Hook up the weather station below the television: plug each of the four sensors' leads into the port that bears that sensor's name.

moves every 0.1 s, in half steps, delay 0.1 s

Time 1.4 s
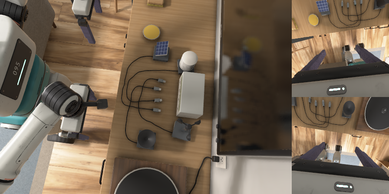C574 R451676285500600500486500401128e402621228 L453669374500600500486500401128e410614434

hold
B505500500
B518500500
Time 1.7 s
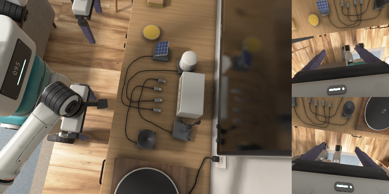C574 R451676285500600500486500401128e402621228 L453669374500600500486500401128e410614434

B534500500
B544500500
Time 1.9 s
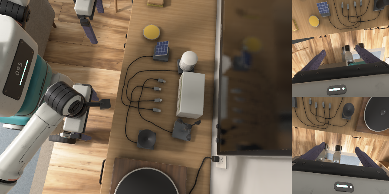C574 R455675284501600500486500401128e405621228 L457668373501600500486500401128e413614434

B546500499
B539500499
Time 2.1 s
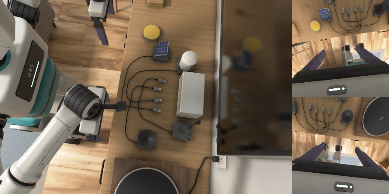C574 R466676283500600500486500401128e415621227 L468669372500600500486500401128e422614432

B524500500
hold
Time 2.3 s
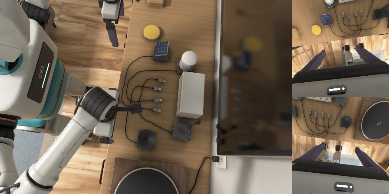C574 R475676281499600500486500401128e426621225 L478669370499600500486500401128e434614431

hold
hold
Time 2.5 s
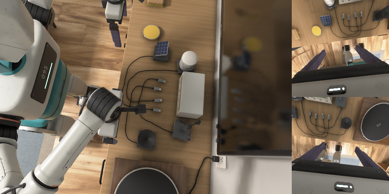C574 R475676281500600500486500401128e427621225 L477669370500600500486500401128e434614431

hold
hold
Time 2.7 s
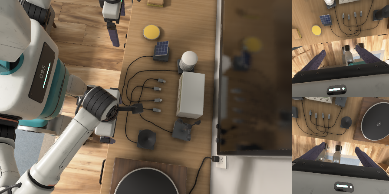C574 R474676281500600500486500401128e426621225 L476669370500600500486500401128e434614431

hold
hold
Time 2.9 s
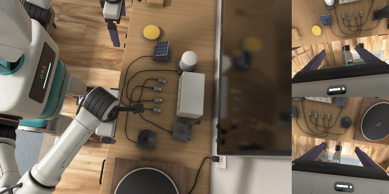C574 R474676281500600500486500401128e426621225 L476669370500600500486500401128e433614431

hold
R497500493 L506510489500498498460
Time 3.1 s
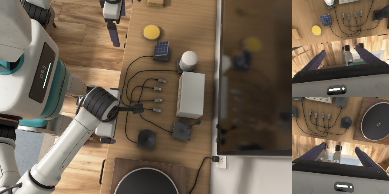C574 R474676281500600500486500401128e426621225 L476669370500600500486500401128e433614431

R492500487 L512524478499498494460
R487500478 L523542459500496488460e528512488
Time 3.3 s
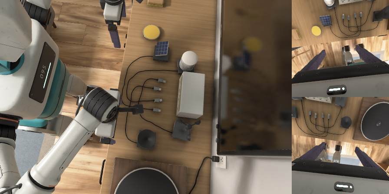C574 R473676281500600500486500401128e425621225 L477670369501600500487500401128e434614430

R484500471 L531558444500494484500
R483500467 L534568435499492484460
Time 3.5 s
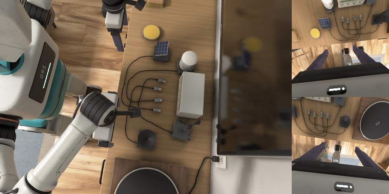C574 R472676278500600500486500401128e424621223 L480676364506600500489501401094e437615429

R480500462 L537570431499492482460
R479500464 L539572429499492480460
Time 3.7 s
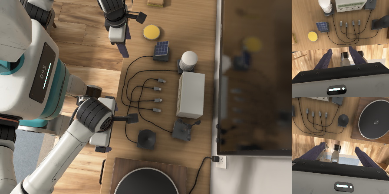C574 R470676274500600500486500401128e422622219 L484683356512599500492501400061e441615425

R483500469 L540572427497492479477e534494438
R488500476 L537572429497494479500e533494432
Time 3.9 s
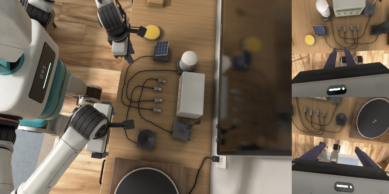C574 R468676270500600500486500401128e419623216 L488691349520598501495502400027e445615418

R490500484 L537570431497494479500e534500424
R495500491 L541572433497492481500e535508420
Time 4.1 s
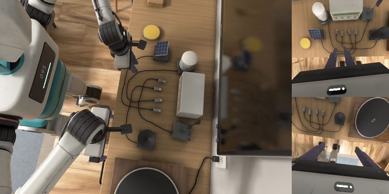C574 R466676268500600500486500401128e417624214 L492699341527596501498502400027e449614411

R498500498 L544574438499492484500e535516418
L549576445499494484500e535524420
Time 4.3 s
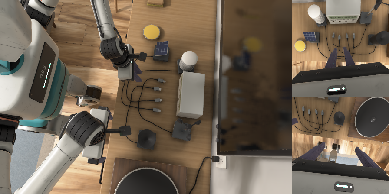C574 R466676267500600500486500401128e416624213 L496707334533595501501501400027e453615402

L552578451498496486500e533534428
L557580460498496490500e541554446
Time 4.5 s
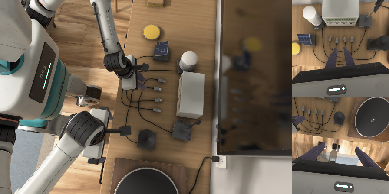C574 R466676267500600500486500401128e416624213 L501716328538593502503501400027e456618393

L559580471499498492500e544570462
L560578481499500494500e542578476
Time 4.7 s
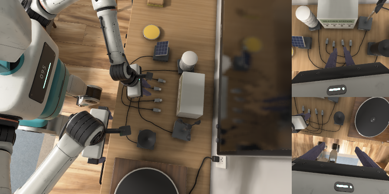C574 R466676267500600500486500401128e416624213 L507725324540592502504501400027e461624386

L555570486e536578489
L544552493
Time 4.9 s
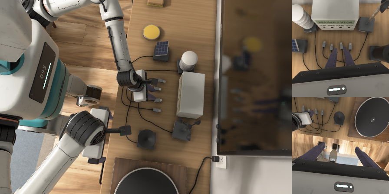C574 R466676267500600500486500401128e416624213 L513733322541591502504501400027e465632383

L529532498
L516514500
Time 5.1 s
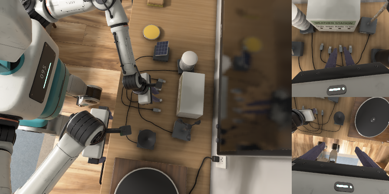C574 R466676267500600500486500401128e416624213 L518739321542591502504500400027e469640381

hold
L502500500
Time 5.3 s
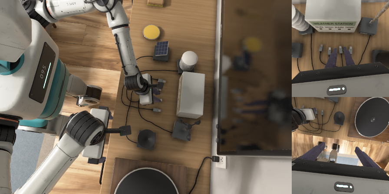C574 R466676267500600500486500401128e416624213 L519739321542591502504500400027e469641381

hold
L500500500500498500500
hold
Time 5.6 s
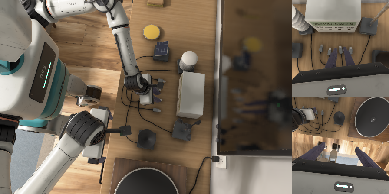C574 R466676267500600500486500401128e416624213 L519739321542591502504500400027e469641381

hold
L500512502
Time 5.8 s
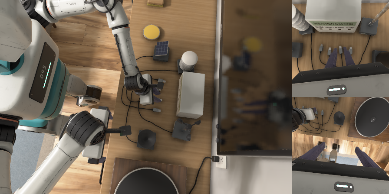C574 R466676267500600500486500401128e416624213 L518739321542591502505500400027e469641381

L498526502e507524505
L498540502500502500500e513542508
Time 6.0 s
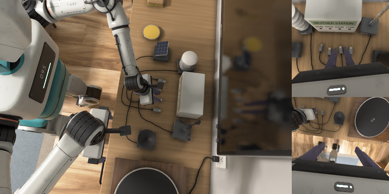C574 R466676267500600500486500401128e416624213 L518741321542591502505500400027e469641381

L498550502e510538500
L498548500e507530495
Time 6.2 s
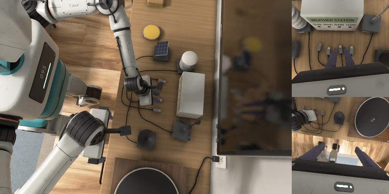C574 R466676268500600500486500401128e416624213 L518747321542591502504500400027e471648382

L498538498e506532499
L500528500e505530505
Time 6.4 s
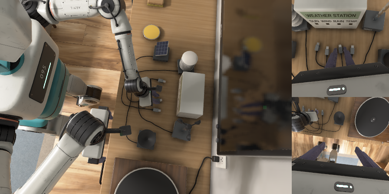C574 R466676267500600500486500401128e416624213 L518751321542591502504500400027e471649381

L500522502e505528507
L500512500
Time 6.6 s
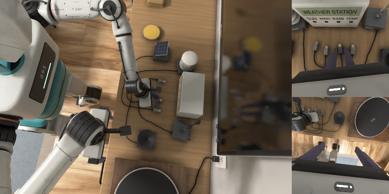C574 R466676267500600500486500401128e416625213 L518754321542591502504500400027e472653381

hold
hold
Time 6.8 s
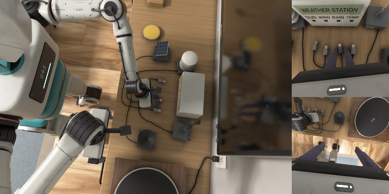C574 R466676267500600500486500401128e416624213 L518755321542591502504500400027e472655382

hold
L500500500500500500473
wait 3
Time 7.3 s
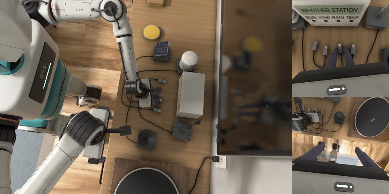C574 R466676267500600500486500401128e416624213 L518755321542591502504500400026e472655382

hold
hold
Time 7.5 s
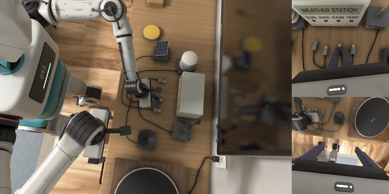C574 R466676267500600500486500401128e416624213 L518755321542591502504500400016e472655382

L500492500
L502478498500502500500
L512468486500508500500
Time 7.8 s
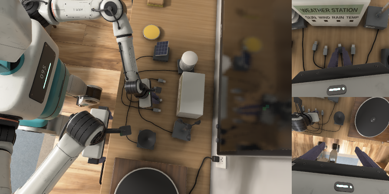C574 R466676267500600500486500401128e416624213 L518754321542591502504500400016e472655382

L526468464500518498500
L542476452500522498500
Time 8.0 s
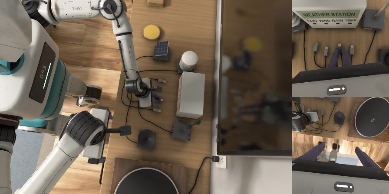C574 R466676267500600500486500401128e416624213 L519751320542591501501500400016e472653382

L554488454500520498500
L554496466498514498500
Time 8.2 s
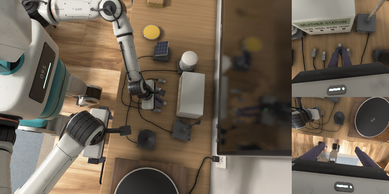C574 R466676267500600500486500401128e416624213 L523748315542590498493501400016e472654380

L543498482e499512480
L527498494
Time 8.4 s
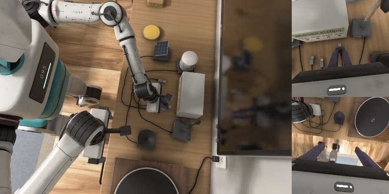C574 R466676267500600500486500401128e416624213 L529747310542590495487500401016e472657377

hold
L502502500
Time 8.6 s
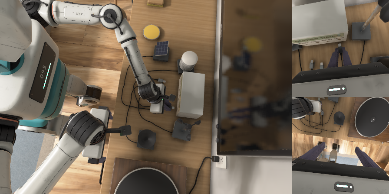C574 R466676267500600500486500401128e416624213 L532747310543590494487500401016e472657375

hold
L500500500
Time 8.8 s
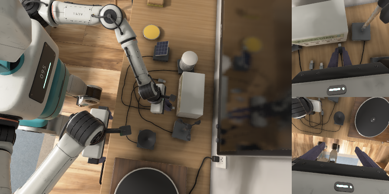C574 R466676267500600500486500401128e416624213 L533747310543590494487500401016e472657375

hold
hold
L506494499
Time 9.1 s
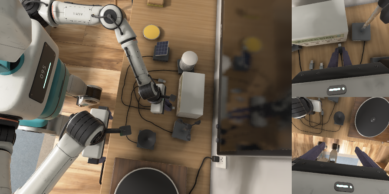C574 R466676267500600500486500401128e416624213 L533747310543590494487500401016e472658375

L514490498500502500500
L515494496
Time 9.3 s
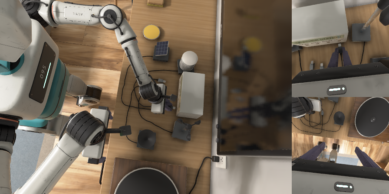C574 R466676267500600500486500401128e416624213 L534746309543590494487500401016e472658375

L514498498
L514500498500500498500
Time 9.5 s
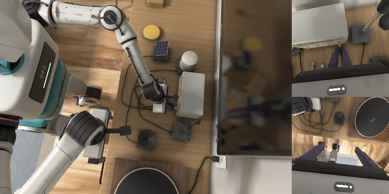C574 R466676267500600500486500401128e416624213 L535746309543590494486500401016e472658374

L514500498
L515500496
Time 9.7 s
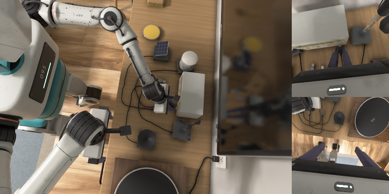C574 R466676267500600500486500401128e416624213 L537746309543590494486500401016e472659374

L518500499
L520500499500500500500
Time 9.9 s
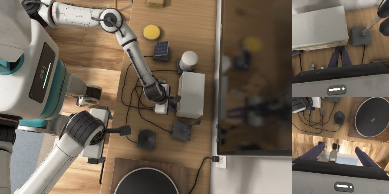C574 R466676267500600500486500401128e416624213 L538746309543590494486500401016e472660372

L518498499500500502500
L518500499499500496500
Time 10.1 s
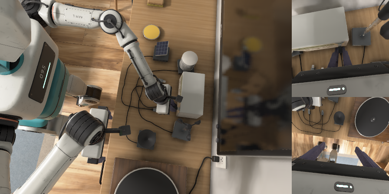C574 R466676268500600500486500401128e416624213 L539746309542591495486500401016e471661372

L518502499498500490500
L512500500499500496500
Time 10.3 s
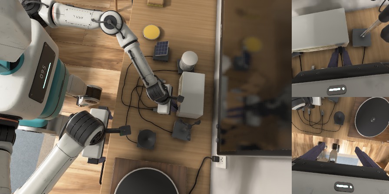C574 R466676267500600500486500401128e416624213 L539746308543590494486500401016e471661371

L512498500499500504500
L508500499500500500500
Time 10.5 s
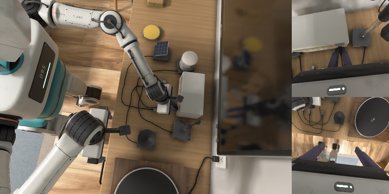C574 R466676268500600500486500401128e416624213 L540746308542591494486500401016e471661372

L506500501499500494500
hold
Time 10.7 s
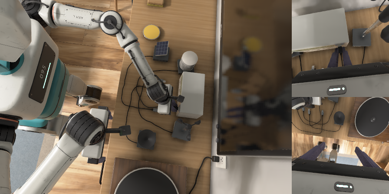C574 R466676267500600500486500401128e416624213 L540746308543590494486500401016e472661372

hold
hold
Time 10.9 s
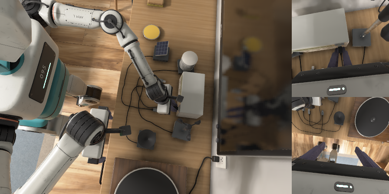C574 R466676267500600500486500401128e416624213 L540746308543590494486500401016e472661372

L502500500
L498500500
hold
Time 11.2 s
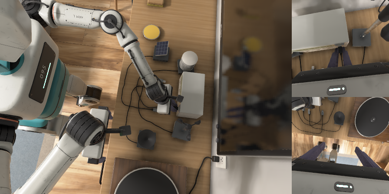C574 R466676267500600500486500401128e416624213 L540746308543590494486500401016e472661372

hold
hold
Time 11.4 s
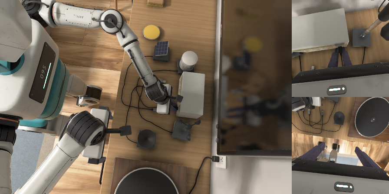C574 R466676267500600500486500401128e416624213 L539746308543590494486500401016e472661372

hold
L498500502500498500511
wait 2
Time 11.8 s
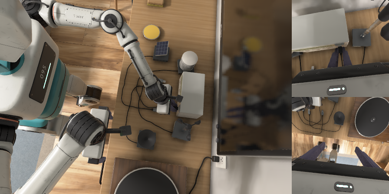C574 R466676267500600500486500401128e416624213 L539746308544590494486500401016e472661372

hold
hold
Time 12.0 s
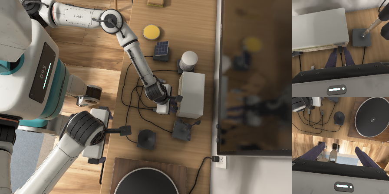C574 R466676267500600500486500401128e416624213 L539746309544590494487500401027e472661372

hold
L498490500
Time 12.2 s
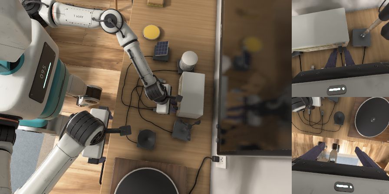C574 R466676267500600500486500401128e416624213 L539746309544590494487500401027e472661372

L494476499500500502500
L483470516e501466520
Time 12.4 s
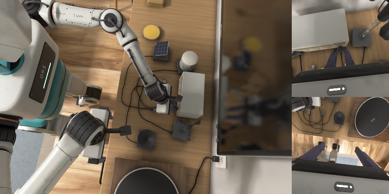C574 R466676267500600500486500401128e416624213 L539744308543590494487500401027e472659373

L465476541502502502500
L450486563
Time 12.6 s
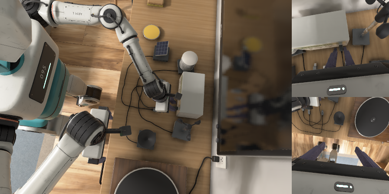C574 R466676267500600500486500401128e416624213 L536741311543590494487500401027e472657375

L441498578500502502500
L440506584500504502500
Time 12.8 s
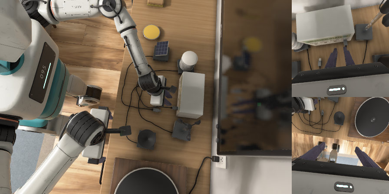C574 R466676267500600500486500401128e416624213 L531740319543590494486500401027e472652383

L443508582e485472585
L451506569
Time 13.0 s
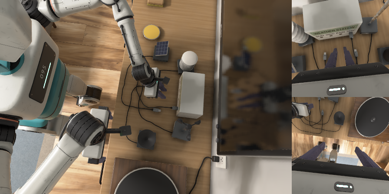C574 R466676267500600500486500401128e416624213 L524741328542590493484500401027e471649394

L464504547
L482504527
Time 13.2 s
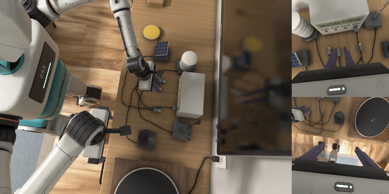C574 R466676267500600500486500401128e416624213 L519741335542590493484499401027e469646401

L494502513
hold
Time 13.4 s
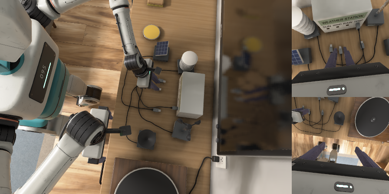C574 R466676267500600500486500401128e416624213 L518741337542590493484500401027e468645404

hold
L500500500500502500500
hold
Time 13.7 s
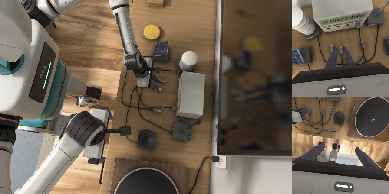C574 R466676267500600500486500401128e416624213 L518741337542591493484500401027e468645405

hold
hold
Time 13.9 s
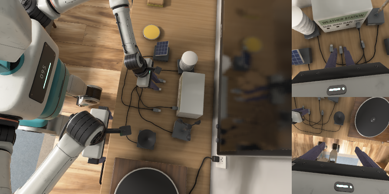C574 R466676267500600500486500401128e416624213 L518741337542590493483500401027e468645405

L498518500
L498536502
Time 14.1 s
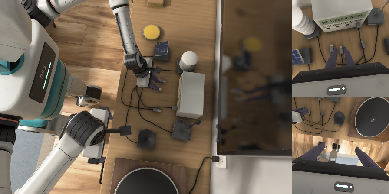C574 R466676267500600500486500401128e416624213 L518742337542590493483500401027e468645405

L498548502
L500548500
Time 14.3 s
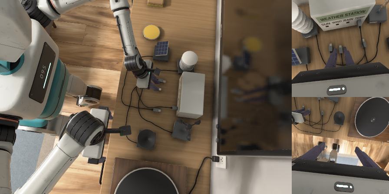C574 R466676267500600500486500401128e416624213 L518746337542591493483500401027e469648405

L498542500e506534501
L498530500e506536501
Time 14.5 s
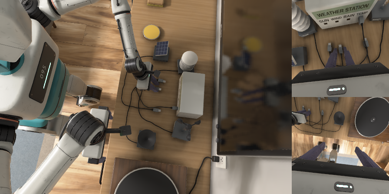C574 R466676267500600500486500401128e416624213 L517752337542591493483500401027e470651404

L500516500
L502504500500500500500
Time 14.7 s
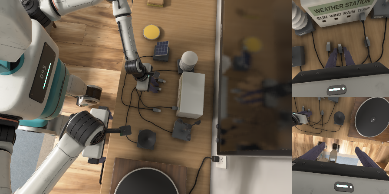C574 R466676268500600500486500401128e416624213 L517755337542591493483500401027e470656404

L500500502
hold
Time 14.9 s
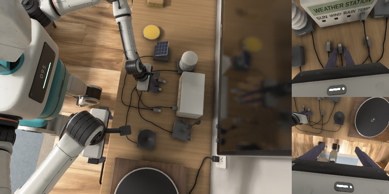C574 R466676267500600500486500401128e416624213 L517755337542591493483500401027e470656404

L500500500500500500473
hold
hold
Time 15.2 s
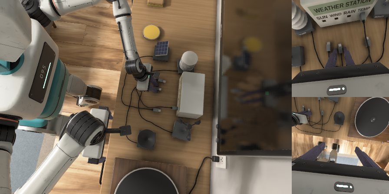C574 R466676267500600500486500401128e416624213 L517755337542591493483500401024e470656404

hold
hold
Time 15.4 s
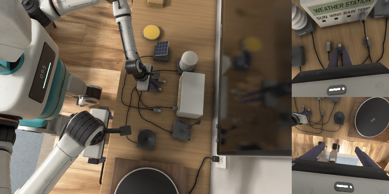C574 R466676267500600500486500401128e416624213 L517755337542591493483500401016e470656404

hold
L500498500
L500488500
L503476496
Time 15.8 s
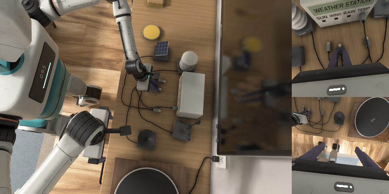C574 R466676267500600500486500401128e416624213 L517754337542591493483500401016e470656404

L513468480500498500500
L526468462
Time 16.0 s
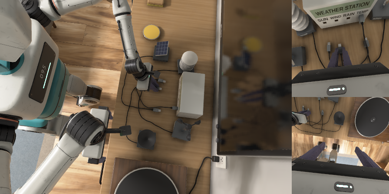C574 R466676267500600500486500401128e416624213 L518751337542591493483500401016e470654405

L537480445500496498500
L544492440
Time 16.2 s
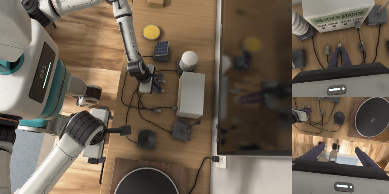C574 R466676267500600500486500401128e416624213 L521748332542591493484500401016e471653401

L548498451500498498500
L552496466e505514452
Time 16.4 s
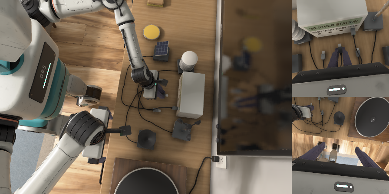C574 R466676267500600500486500401128e416624213 L526748325542590494486500401016e472655394

L543498482e503510468
L530498492498500498500
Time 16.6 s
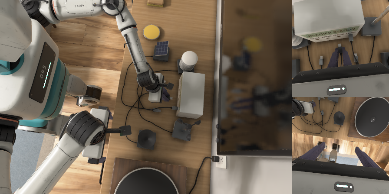C574 R466676267500600500486500401128e416624213 L532747322543590495486501401016e473657389

L514500498
hold
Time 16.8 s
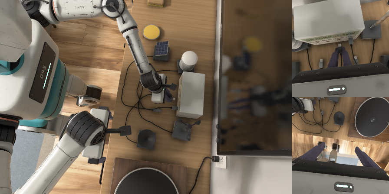C574 R466676267500600500486500401128e416624213 L534747321543590494486500401016e473658387

L500500500
hold
hold
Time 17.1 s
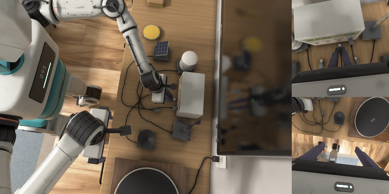C574 R466676267500600500486500401128e416624213 L534747321543590494486500401016e473658387

L508494499
L514490498500500498500
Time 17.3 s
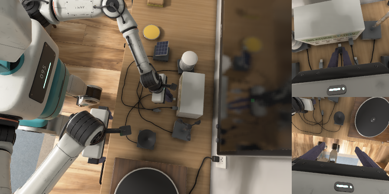C574 R466676267500600500486500401128e416624213 L535747321543590494486500401016e473658387

L515494496
L515498496
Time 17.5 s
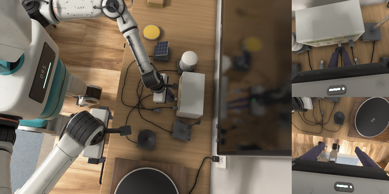C574 R466676267500600500486500401128e416624213 L536746321544590494486500401016e473658386

L515500496
L514500498
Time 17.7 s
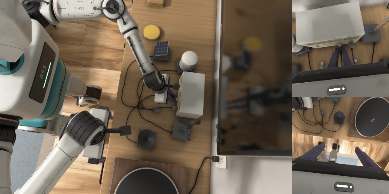C574 R466676267500600500486500401128e416624213 L538746321544590494486500401016e473659385

L516500499
L521500497
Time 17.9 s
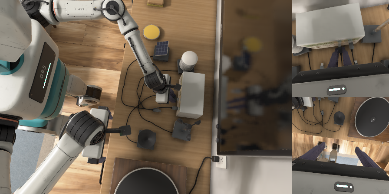C574 R466676268500600500486500401128e416624213 L539746321544590494486500401016e473659385

L519500497
L518500499498500500500
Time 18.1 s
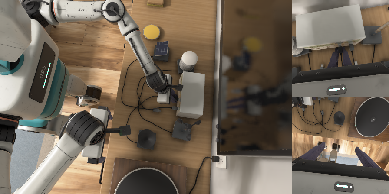C574 R466676268500600500486500401128e416624213 L540746320543590494486500401016e473660384

L518500499499500496500
L514502498499500492500
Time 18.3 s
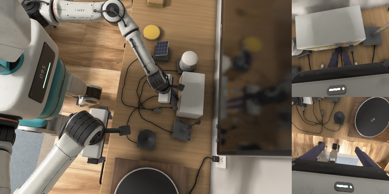C574 R466676268500600500486500401128e416624213 L541746320542590494486500401016e473661383

L512500500499500496500
L512498500499500504500
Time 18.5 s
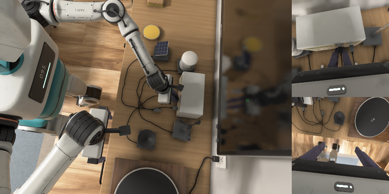C574 R466676268500600500486500401128e416624213 L541746320544590494486500401016e473661383

L508500499500500500500
L506502499499500494500
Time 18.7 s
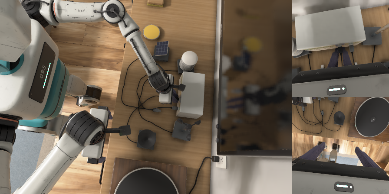C574 R466676268500600500486500401128e416624213 L541746320541591494486500401016e473661383

L506500499499500494500
L506500499
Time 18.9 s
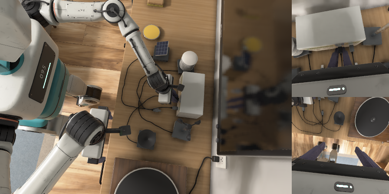C574 R466676268500600500486500401128e416624213 L541746320543590494486500401016e473661383

hold
hold
L502500500
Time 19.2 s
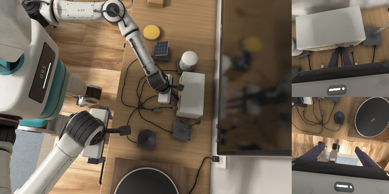C574 R466676267500600500486500401128e416624213 L541746320543590494486500401016e473661383

L498500500e500492502
Le498488500
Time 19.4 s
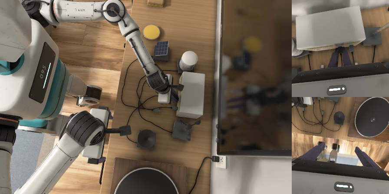C574 R466676267500600500486500401128e416624213 L541746320544590494486500401016e473661383

hold
hold
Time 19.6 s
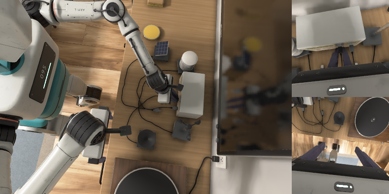C574 R466676267500600500486500401128e416624213 L541746320544589494486500401016e473659383

hold
L498500500500500500511
hold
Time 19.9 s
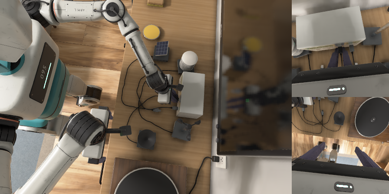C574 R466676267500600500486500401128e416625213 L541746320544589494486500401016e473659383

hold
hold
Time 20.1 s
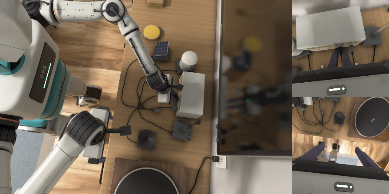C574 R466676267500600500486500401128e416625213 L541746320544589494486500401019e473659383

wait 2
L500498500
L498488502500500502500
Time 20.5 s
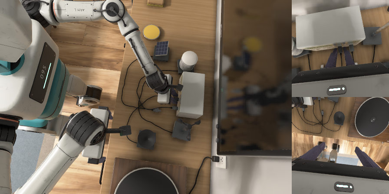C574 R466676267500600500486500401128e416625213 L541746320544589494486500401027e473659383

L492478501
L476472496501500504500
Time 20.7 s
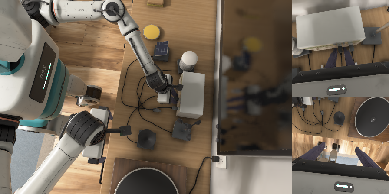C574 R466676267500600500486500401128e416625213 L541745320544590494486500401027e473659384

L459476490
L444488483500502502500
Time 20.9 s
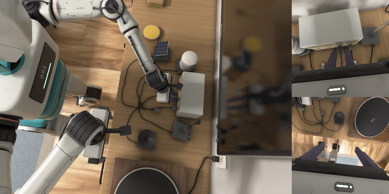C574 R466676268500600500486500401128e416625213 L538742320543590494486500401027e472657385

L438502480
L452506484500502500500
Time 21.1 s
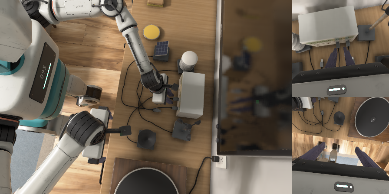C574 R466676267500600500486500401128e416625213 L532740318542590494485500401027e472654386

L469506489
L484504496
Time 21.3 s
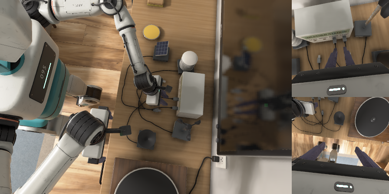C574 R466676267500600500486500401128e416625213 L526741316543590493485500401027e472653386

L494502497
hold
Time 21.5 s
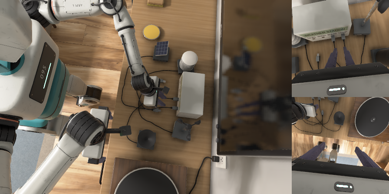C574 R466676267500600500486500401128e416625213 L525741316542590493485500401027e472653386

hold
hold
L496502485
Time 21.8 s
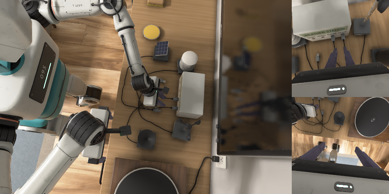C574 R466676267500600500486500401128e416625213 L525741316542590493485500401027e472653386

L494504471e501502470
L492506458e500506460
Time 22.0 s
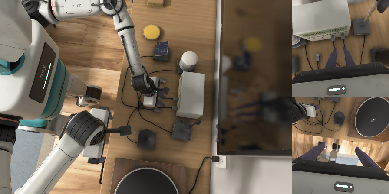C574 R466676268500600500486500401128e416625213 L525742315542590493485500401027e472653385

L494508450e497508453
L492510448
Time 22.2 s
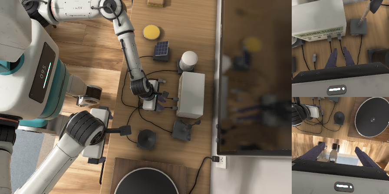C574 R466676267500600500486500401128e416625213 L523743309542591494485500401027e472654378

L493514452
L496530473
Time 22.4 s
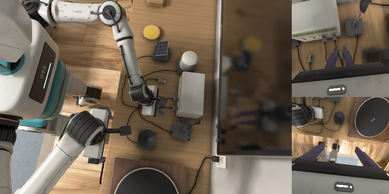C574 R466676267500600500486500401128e416625213 L523743304542591494485500401027e471655375

L499544496
L503534517
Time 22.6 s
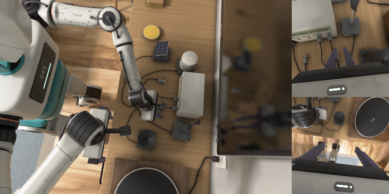C574 R466676267500600500486500401128e416625213 L522746301542591494485500401027e471658371

L504514529
L500510528
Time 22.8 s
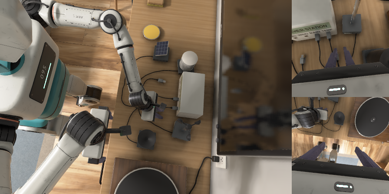C574 R466676267500600500486500401128e416625213 L523751302542590494485500401027e472660372

L491514519
L482518511e501496506
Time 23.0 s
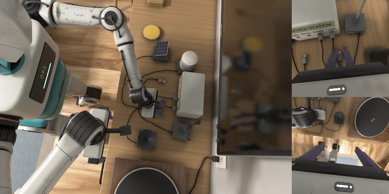C574 R466676268500600500486500401128e416625213 L523751306542590493485500401027e472660375

L475516506
L471510504
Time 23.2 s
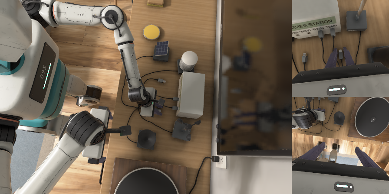C574 R466676267500600500486500401128e416624213 L521753307542590493484500401027e472660376

L473506504
L483500503
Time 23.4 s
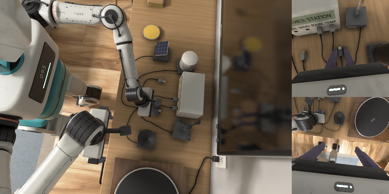C574 R466676267500600500486500401128e416624213 L518755307542590493484500401027e472659377

hold
hold
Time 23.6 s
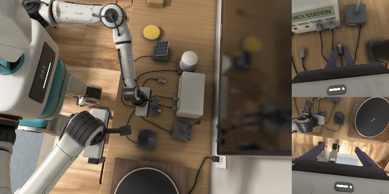C574 R466676267500600500486500401128e416624213 L516755308542590493484500401027e472659377

hold
L500500500500500502473
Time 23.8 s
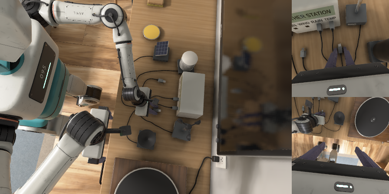C574 R466676267500600500486500401128e416624213 L516755308542590493484500401027e472659377

hold
hold
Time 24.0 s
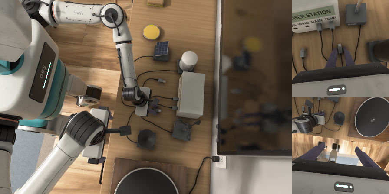C574 R466676267500600500486500401128e416624213 L516755308542591493485500401027e472659377

hold
hold
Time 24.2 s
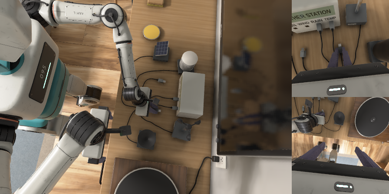C574 R466676267500600500486500401128e416624213 L516755308541591493484500401016e472659377

hold
L500494500
L500480500
L502460500
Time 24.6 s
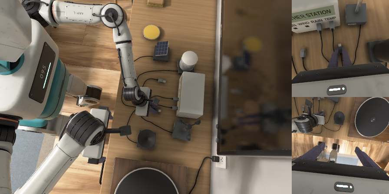C574 R466676267500600500486500401128e416624213 L516754308541591493484500401016e472659378

L502440502
L507442519e496462526
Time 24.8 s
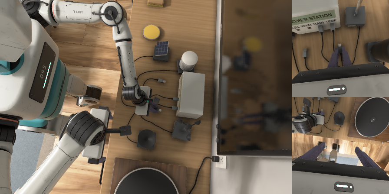C574 R466676267500600500486500401128e416624213 L516750308542591493484500401016e472657379

L517462549e497470544
L527484573500498498500e496480562
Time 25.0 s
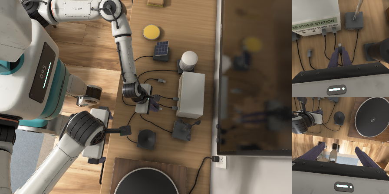C574 R466676267500600500486500401128e416624213 L516743309542591493484500401016e472652381

L531494584e495490568
L531498586e494496568
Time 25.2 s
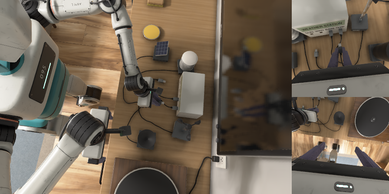C574 R466676267500600500486500401128e416624213 L519741317542590493485500401016e471650388

L531500586e489496569
L531502584502498498500e488500563
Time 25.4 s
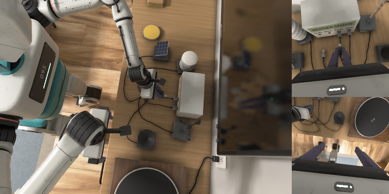C574 R466676267500600500486500401128e416624213 L523741327543590493485500401016e471650396

L533502584e487502559
L536510566e492510539
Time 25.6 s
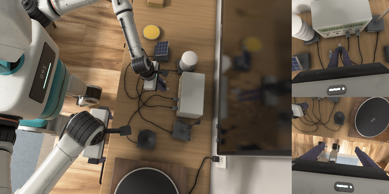C574 R466676267500600500486500401128e416624213 L526741336543590494486500401016e470650403

L543522537e500520512
L541530512e505522493
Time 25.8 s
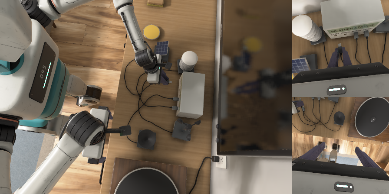C574 R466676268500600500486500401128e416624213 L530742344543590494486500401016e469650408

L532524501e506518487
L518514499e503512492
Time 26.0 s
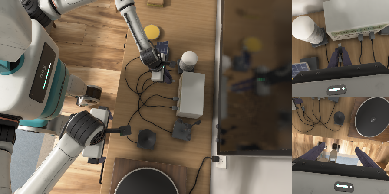C574 R466676267500600500486500401128e416625213 L535745345543590494486500401016e469653407

L508506499e500504498
hold
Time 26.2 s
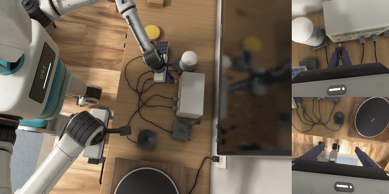C574 R466676267500600500486500401128e416624213 L537747345543590494486501401016e470655405

hold
L500500498498500500500
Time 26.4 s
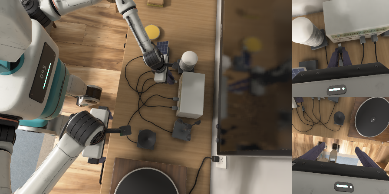C574 R466676267500600500486500401128e416624213 L538747345543590494486501401016e470655405

hold
hold
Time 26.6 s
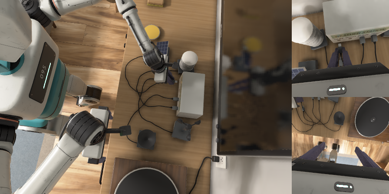C574 R466676267500600500486500401128e416624213 L538747345543590494486500401016e470655405

hold
L506494499
L514490498500500498500
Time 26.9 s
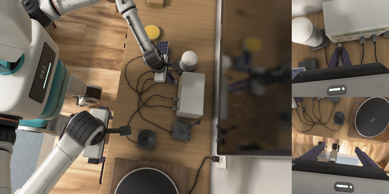C574 R466676267500600500486500401128e416624213 L538747345543590494486500401016e470655406

L517492497
L514498498
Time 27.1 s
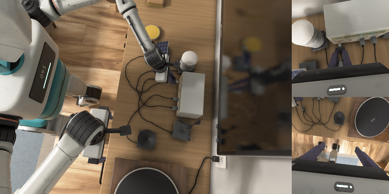C574 R466676267500600500486500401128e416624213 L540746345544590494486500401016e470655405

L514500498
L514500498
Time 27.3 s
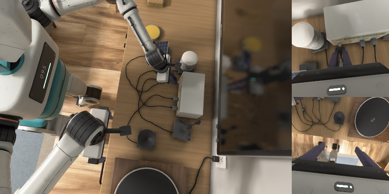C574 R466676267500600500486500401128e416624213 L541746345544590494486500401016e470655404

L514500498
L519500497
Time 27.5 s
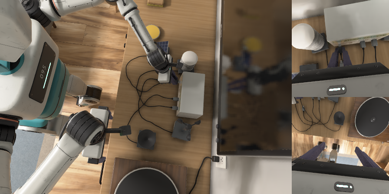C574 R466676267500600500486500401128e416624213 L542746344544590494486500401016e471656403

L519498497500500500500
L519498497
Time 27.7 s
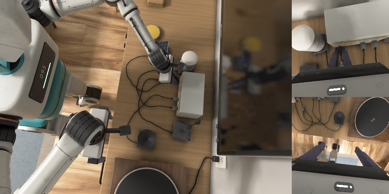C574 R466676268500600500486500401128e416624213 L543746344543590494486500401016e471657403

L519500497499500496500
L514500498497500491500
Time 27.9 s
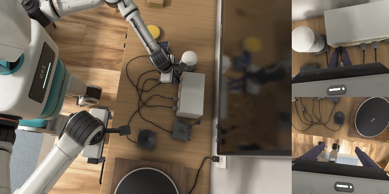C574 R466676268500600500486500401128e416624213 L545746344542590495487500401016e471657402

L512500498499500496500
L510498498500500502500
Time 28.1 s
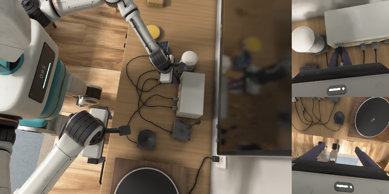C574 R466676268500600500486500401128e416624213 L545746344544590494486500401016e471657402

L508498499e501492492
L506500499499500494500e500494500
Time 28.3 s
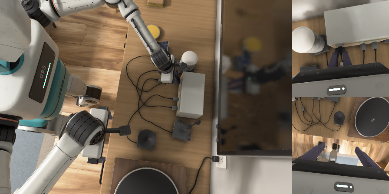C574 R466676267500600500486500401128e416624213 L545746344542591495487500401016e471658401

Le500498502
hold
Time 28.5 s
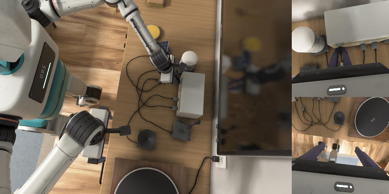C574 R466676267500600500486500401128e416624213 L544746344543590495487500401016e471657401

hold
hold
L502500498
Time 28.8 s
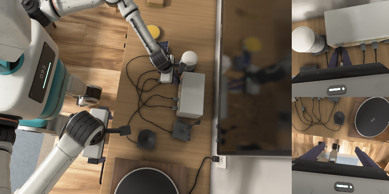C574 R466676267500600500486500401128e416624213 L544746344543590494487500401016e471656401

L498500500
hold
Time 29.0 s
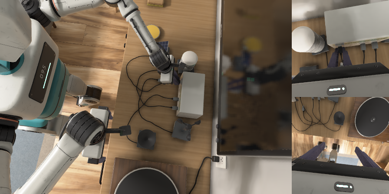C574 R466676267500600500486500401128e416624213 L544746344544590494487500401016e471656401

hold
hold
hold
L498500500500500500511
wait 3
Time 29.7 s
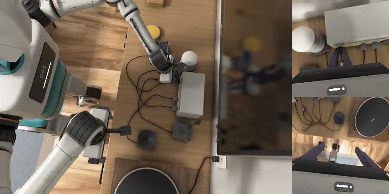C574 R466676267500600500486500401128e416624213 L544746344544589494487500401016e471656402

hold
hold
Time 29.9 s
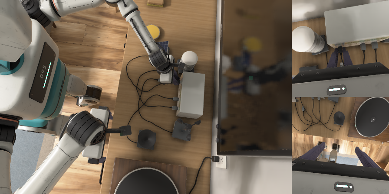C574 R466676267500600500486500401128e416624213 L544746344544589494487500401027e471656402

L498492502
L496478501500500502500
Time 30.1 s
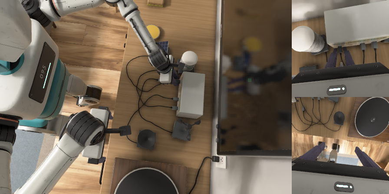C574 R466676267500600500486500401128e416624213 L544746344544589494487500401027e471656402

L479472503499504504500
L456476509501508504500
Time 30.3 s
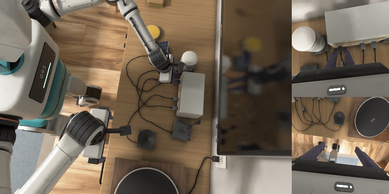C574 R466676267500600500486500401128e416624213 L544744344544590494486500401027e471655403

L437486514502512502500e480472548
L425498517500514502500e478476551
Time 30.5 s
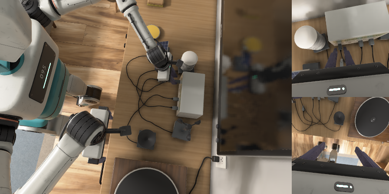C574 R466676267500600500486500401128e416624213 L539741345542590493484500401027e469653406

L431506516500514502500e481486544
L450506510500510502500
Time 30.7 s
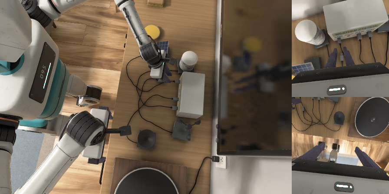C574 R466676267500600500486500401128e416625213 L531741347542590491478500402027e467650412

L473504506
L490504502
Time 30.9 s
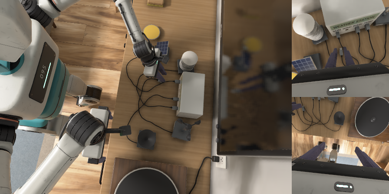C574 R466676268500600500486500401128e416624213 L525741348541590489474500403027e465649416

L498502502
hold
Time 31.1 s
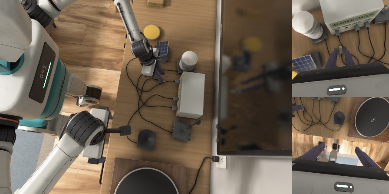C574 R466676267500600500486500401128e416624213 L524741349541591489474500403027e465649417

L500500500500502500500
hold
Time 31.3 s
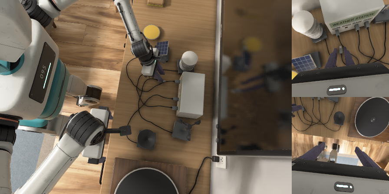C574 R466676267500600500486500401128e416624213 L524741349541591489474500404027e465649417

hold
L494516501500502500500
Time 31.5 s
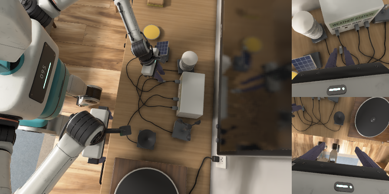C574 R466676267500600500486500401128e416624213 L524741349541591488473500404027e465649417

L491534503500504500500
L493548503500506500500
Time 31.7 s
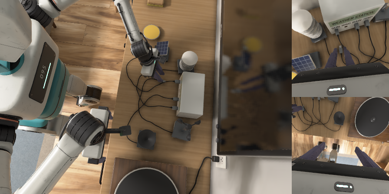C574 R466676267500600500486500401128e416624213 L523744349541591488472500404027e465650417

L498550502
L502544498500502500500
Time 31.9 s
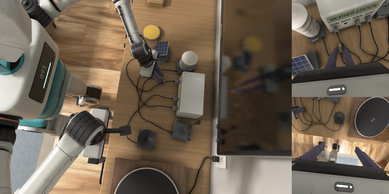C574 R466676267500600500486500401128e416624213 L523749349540591487470500405027e465652417

L507530497
L506514499
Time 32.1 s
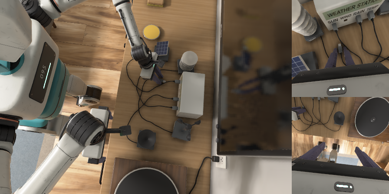C574 R466676267500600500486500401128e416624213 L523754349540591487470500405027e466655417

L502504500
hold
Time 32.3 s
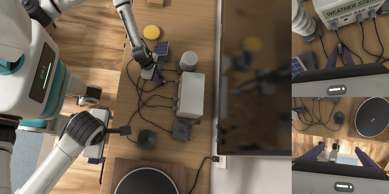C574 R466676267500600500486500401128e416624213 L523755349540591487470500405027e467657416

hold
L500500500500500500473
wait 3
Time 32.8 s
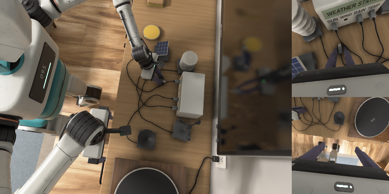C574 R466676267500600500486500401128e416624213 L523755349540591487470500405027e467657416

hold
hold
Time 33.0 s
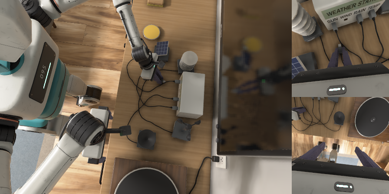C574 R466676267500600500486500401128e416624213 L523755349540591487470500405016e467657416

L500490500
L500474500
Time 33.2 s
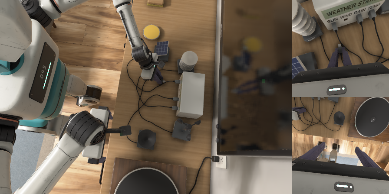C574 R466676267500600500486500401128e416624213 L523755349540591487470500405016e467657416

L503454496
L503436492500498500500
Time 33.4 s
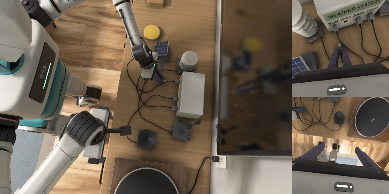C574 R466676267500600500486500401128e416624213 L524751349540591487470500405016e466655417

L511440469500490500500
L524468437500478500500
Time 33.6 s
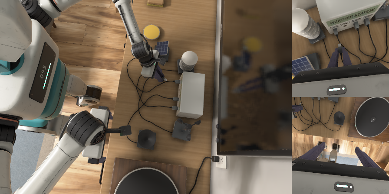C574 R466676268500600500486500401128e416624213 L524743347541590487471500404016e465652417

L536498427500476498500
L543520444500482498500e525518419
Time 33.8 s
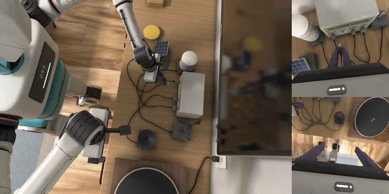C574 R466676267500600500486500401128e416624213 L527741339541591491480500402016e468651411

L543528468
L536528487
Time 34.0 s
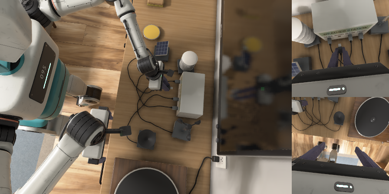C574 R466676267500600500486500401128e416624213 L532744334542590494486500401016e471653401

L523520497500500498500
L510508500
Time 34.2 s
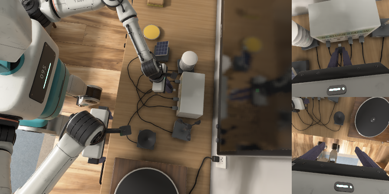C574 R466676267500600500486500401128e416624213 L535747333542590494486500401016e472656397

hold
L502500500
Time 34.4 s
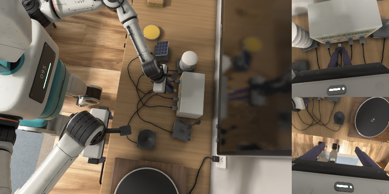C574 R466676267500600500486500401128e416624213 L536747333543590494486500401016e472657397

hold
hold
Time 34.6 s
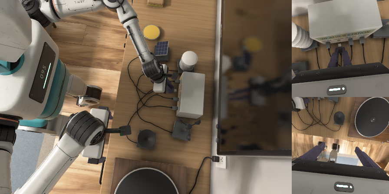C574 R466676267500600500486500401128e416624213 L536747333543590494486500401016e472657397

hold
L506494499
L514490500498500498500
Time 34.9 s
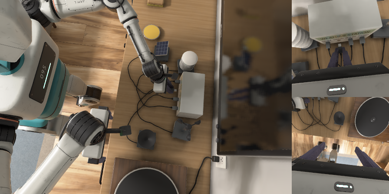C574 R466676267500600500486500401128e416624213 L536747333543590494486500401016e472657397

L516494499
L514498498
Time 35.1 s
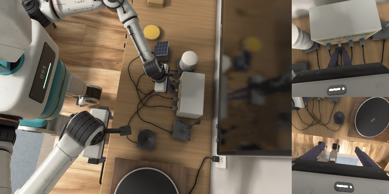C574 R466676267500600500486500401128e416624213 L539746333544590494486500401016e472657396

L514500498
L514500498
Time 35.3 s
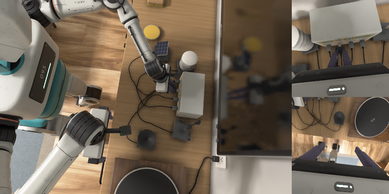C574 R466676267500600500486500401128e416624213 L540746333544590494486500401016e472658396

L515500496
L519500497
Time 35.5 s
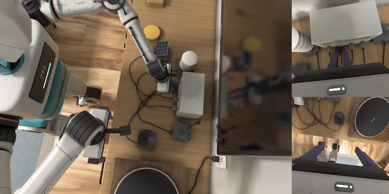C574 R466676267500600500486500401128e416624213 L541746332543590494486500401016e472659395

L518500499500500500500
L518500499500500500500
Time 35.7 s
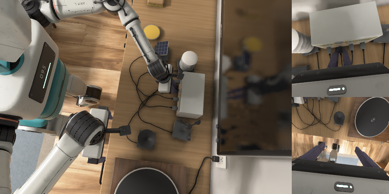C574 R466676268500600500486500401128e416624213 L542746332543590494486500401016e472659394

L520500499499500496500
L514502498499500492500
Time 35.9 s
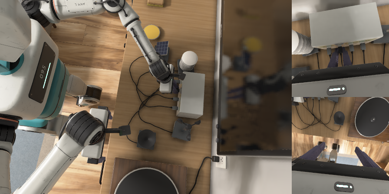C574 R466676267500600500486500401128e416624213 L543746332542591494486500401016e472660393

L512500500501500496500
L512498500500500502500
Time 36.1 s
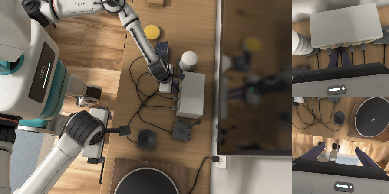C574 R466676268500600500486500401128e416624213 L543746332543590494486500401016e473660393

L510500500e501496492
L506500499499498494500
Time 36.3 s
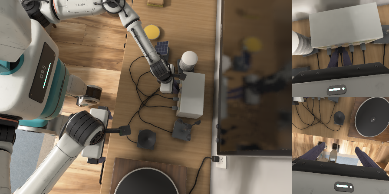C574 R466676267500600500486500401128e416624213 L543746332541591494486500401016e473660393

hold
L506500501499500496500
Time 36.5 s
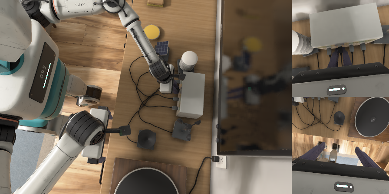C574 R466676267500600500486500401128e416625213 L543746332543590494486500401016e473659392

hold
hold
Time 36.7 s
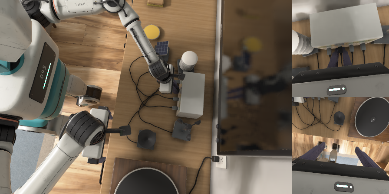C574 R466676267500600500486500401128e416625213 L543746332543590494486500401016e472659393

L502500500
L498500500
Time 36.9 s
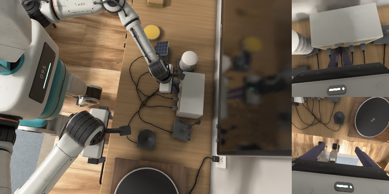C574 R466676267500600500486500401128e416625213 L543746332543590494486500401016e472659393

hold
hold
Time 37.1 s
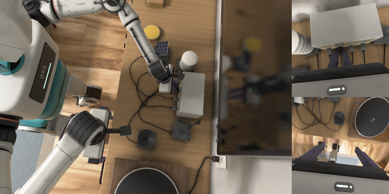C574 R466676267500600500486500401128e416625213 L543746332544590494486500401016e472658393

hold
hold
L498500502500500500511
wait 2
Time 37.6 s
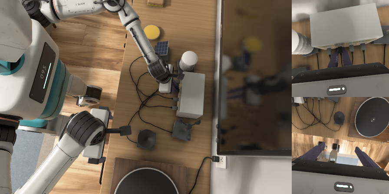C574 R466676267500600500486500401128e416625213 L543746332544590494486500401016e472658393

hold
hold
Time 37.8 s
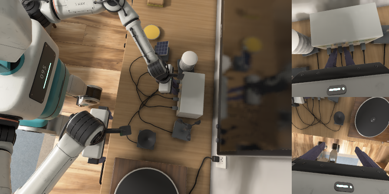C574 R466676267500600500486500401128e416625213 L543746332544590494486500401027e472658394

hold
L498492500
L496480499500500502500
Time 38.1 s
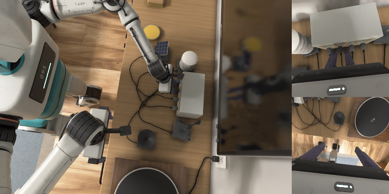C574 R466676267500600500486500401128e416625213 L543746332544590494486500401027e472658394

L488464502501500504500
L477450503
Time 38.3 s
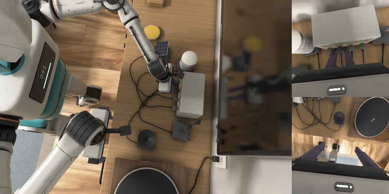C574 R466676267500600500486500401128e416625213 L542743332543590494486500401027e472657394

L467438505500500502500
L454432507e485448530
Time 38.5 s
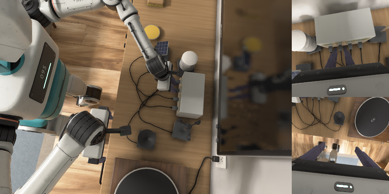C574 R466676267500600500486500401128e416625213 L539737333543590494486500401027e472654396

L448428506
L446428506
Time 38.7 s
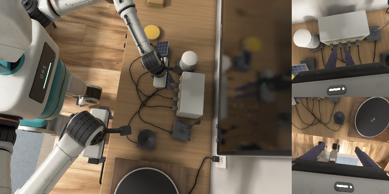C574 R466676268500600500486500401128e416625213 L534729334542590494486500401027e470648400

L448432506
L452436507
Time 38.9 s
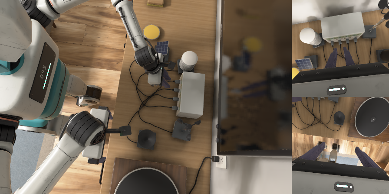C574 R466676267500600500486500401128e416625213 L526720334542590494486500401027e467641405

L461446506
L473464504e487472508
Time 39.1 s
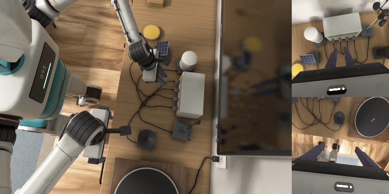C574 R466676267500600500486500401128e416625213 L523715335543590494486500401027e466639406

L484482501e491482503
L494492501
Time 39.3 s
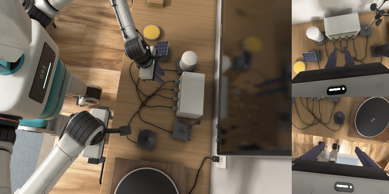C574 R466676267500600500486500401128e416624213 L520711335542590494486500401027e464636408

hold
hold
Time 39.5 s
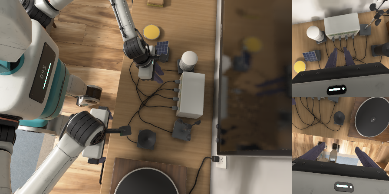C574 R466676267500600500486500401128e416625213 L520711336542591494486500401027e464635408

hold
hold
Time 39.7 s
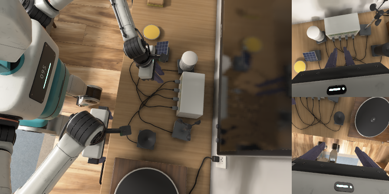C574 R466676267500600500486500401128e416625213 L520711336542591494486500401027e464635408

hold
hold
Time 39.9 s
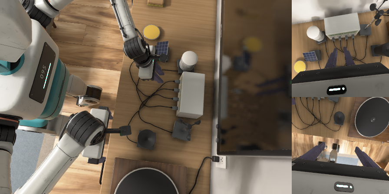C574 R466676267500600500486500401128e416625213 L520711336542591494486500401027e464635408

hold
hold
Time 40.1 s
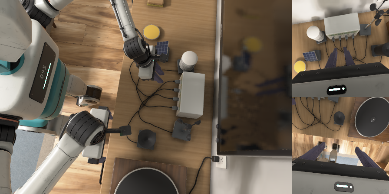C574 R466676267500600500486500401128e416625213 L520711336542591494486500401027e464635408

hold
hold
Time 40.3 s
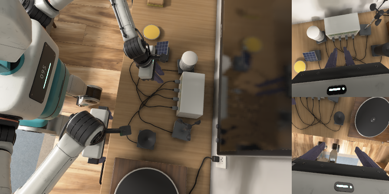C574 R466676267500600500486500401128e416625213 L520711336542591494486500401027e464635408

done
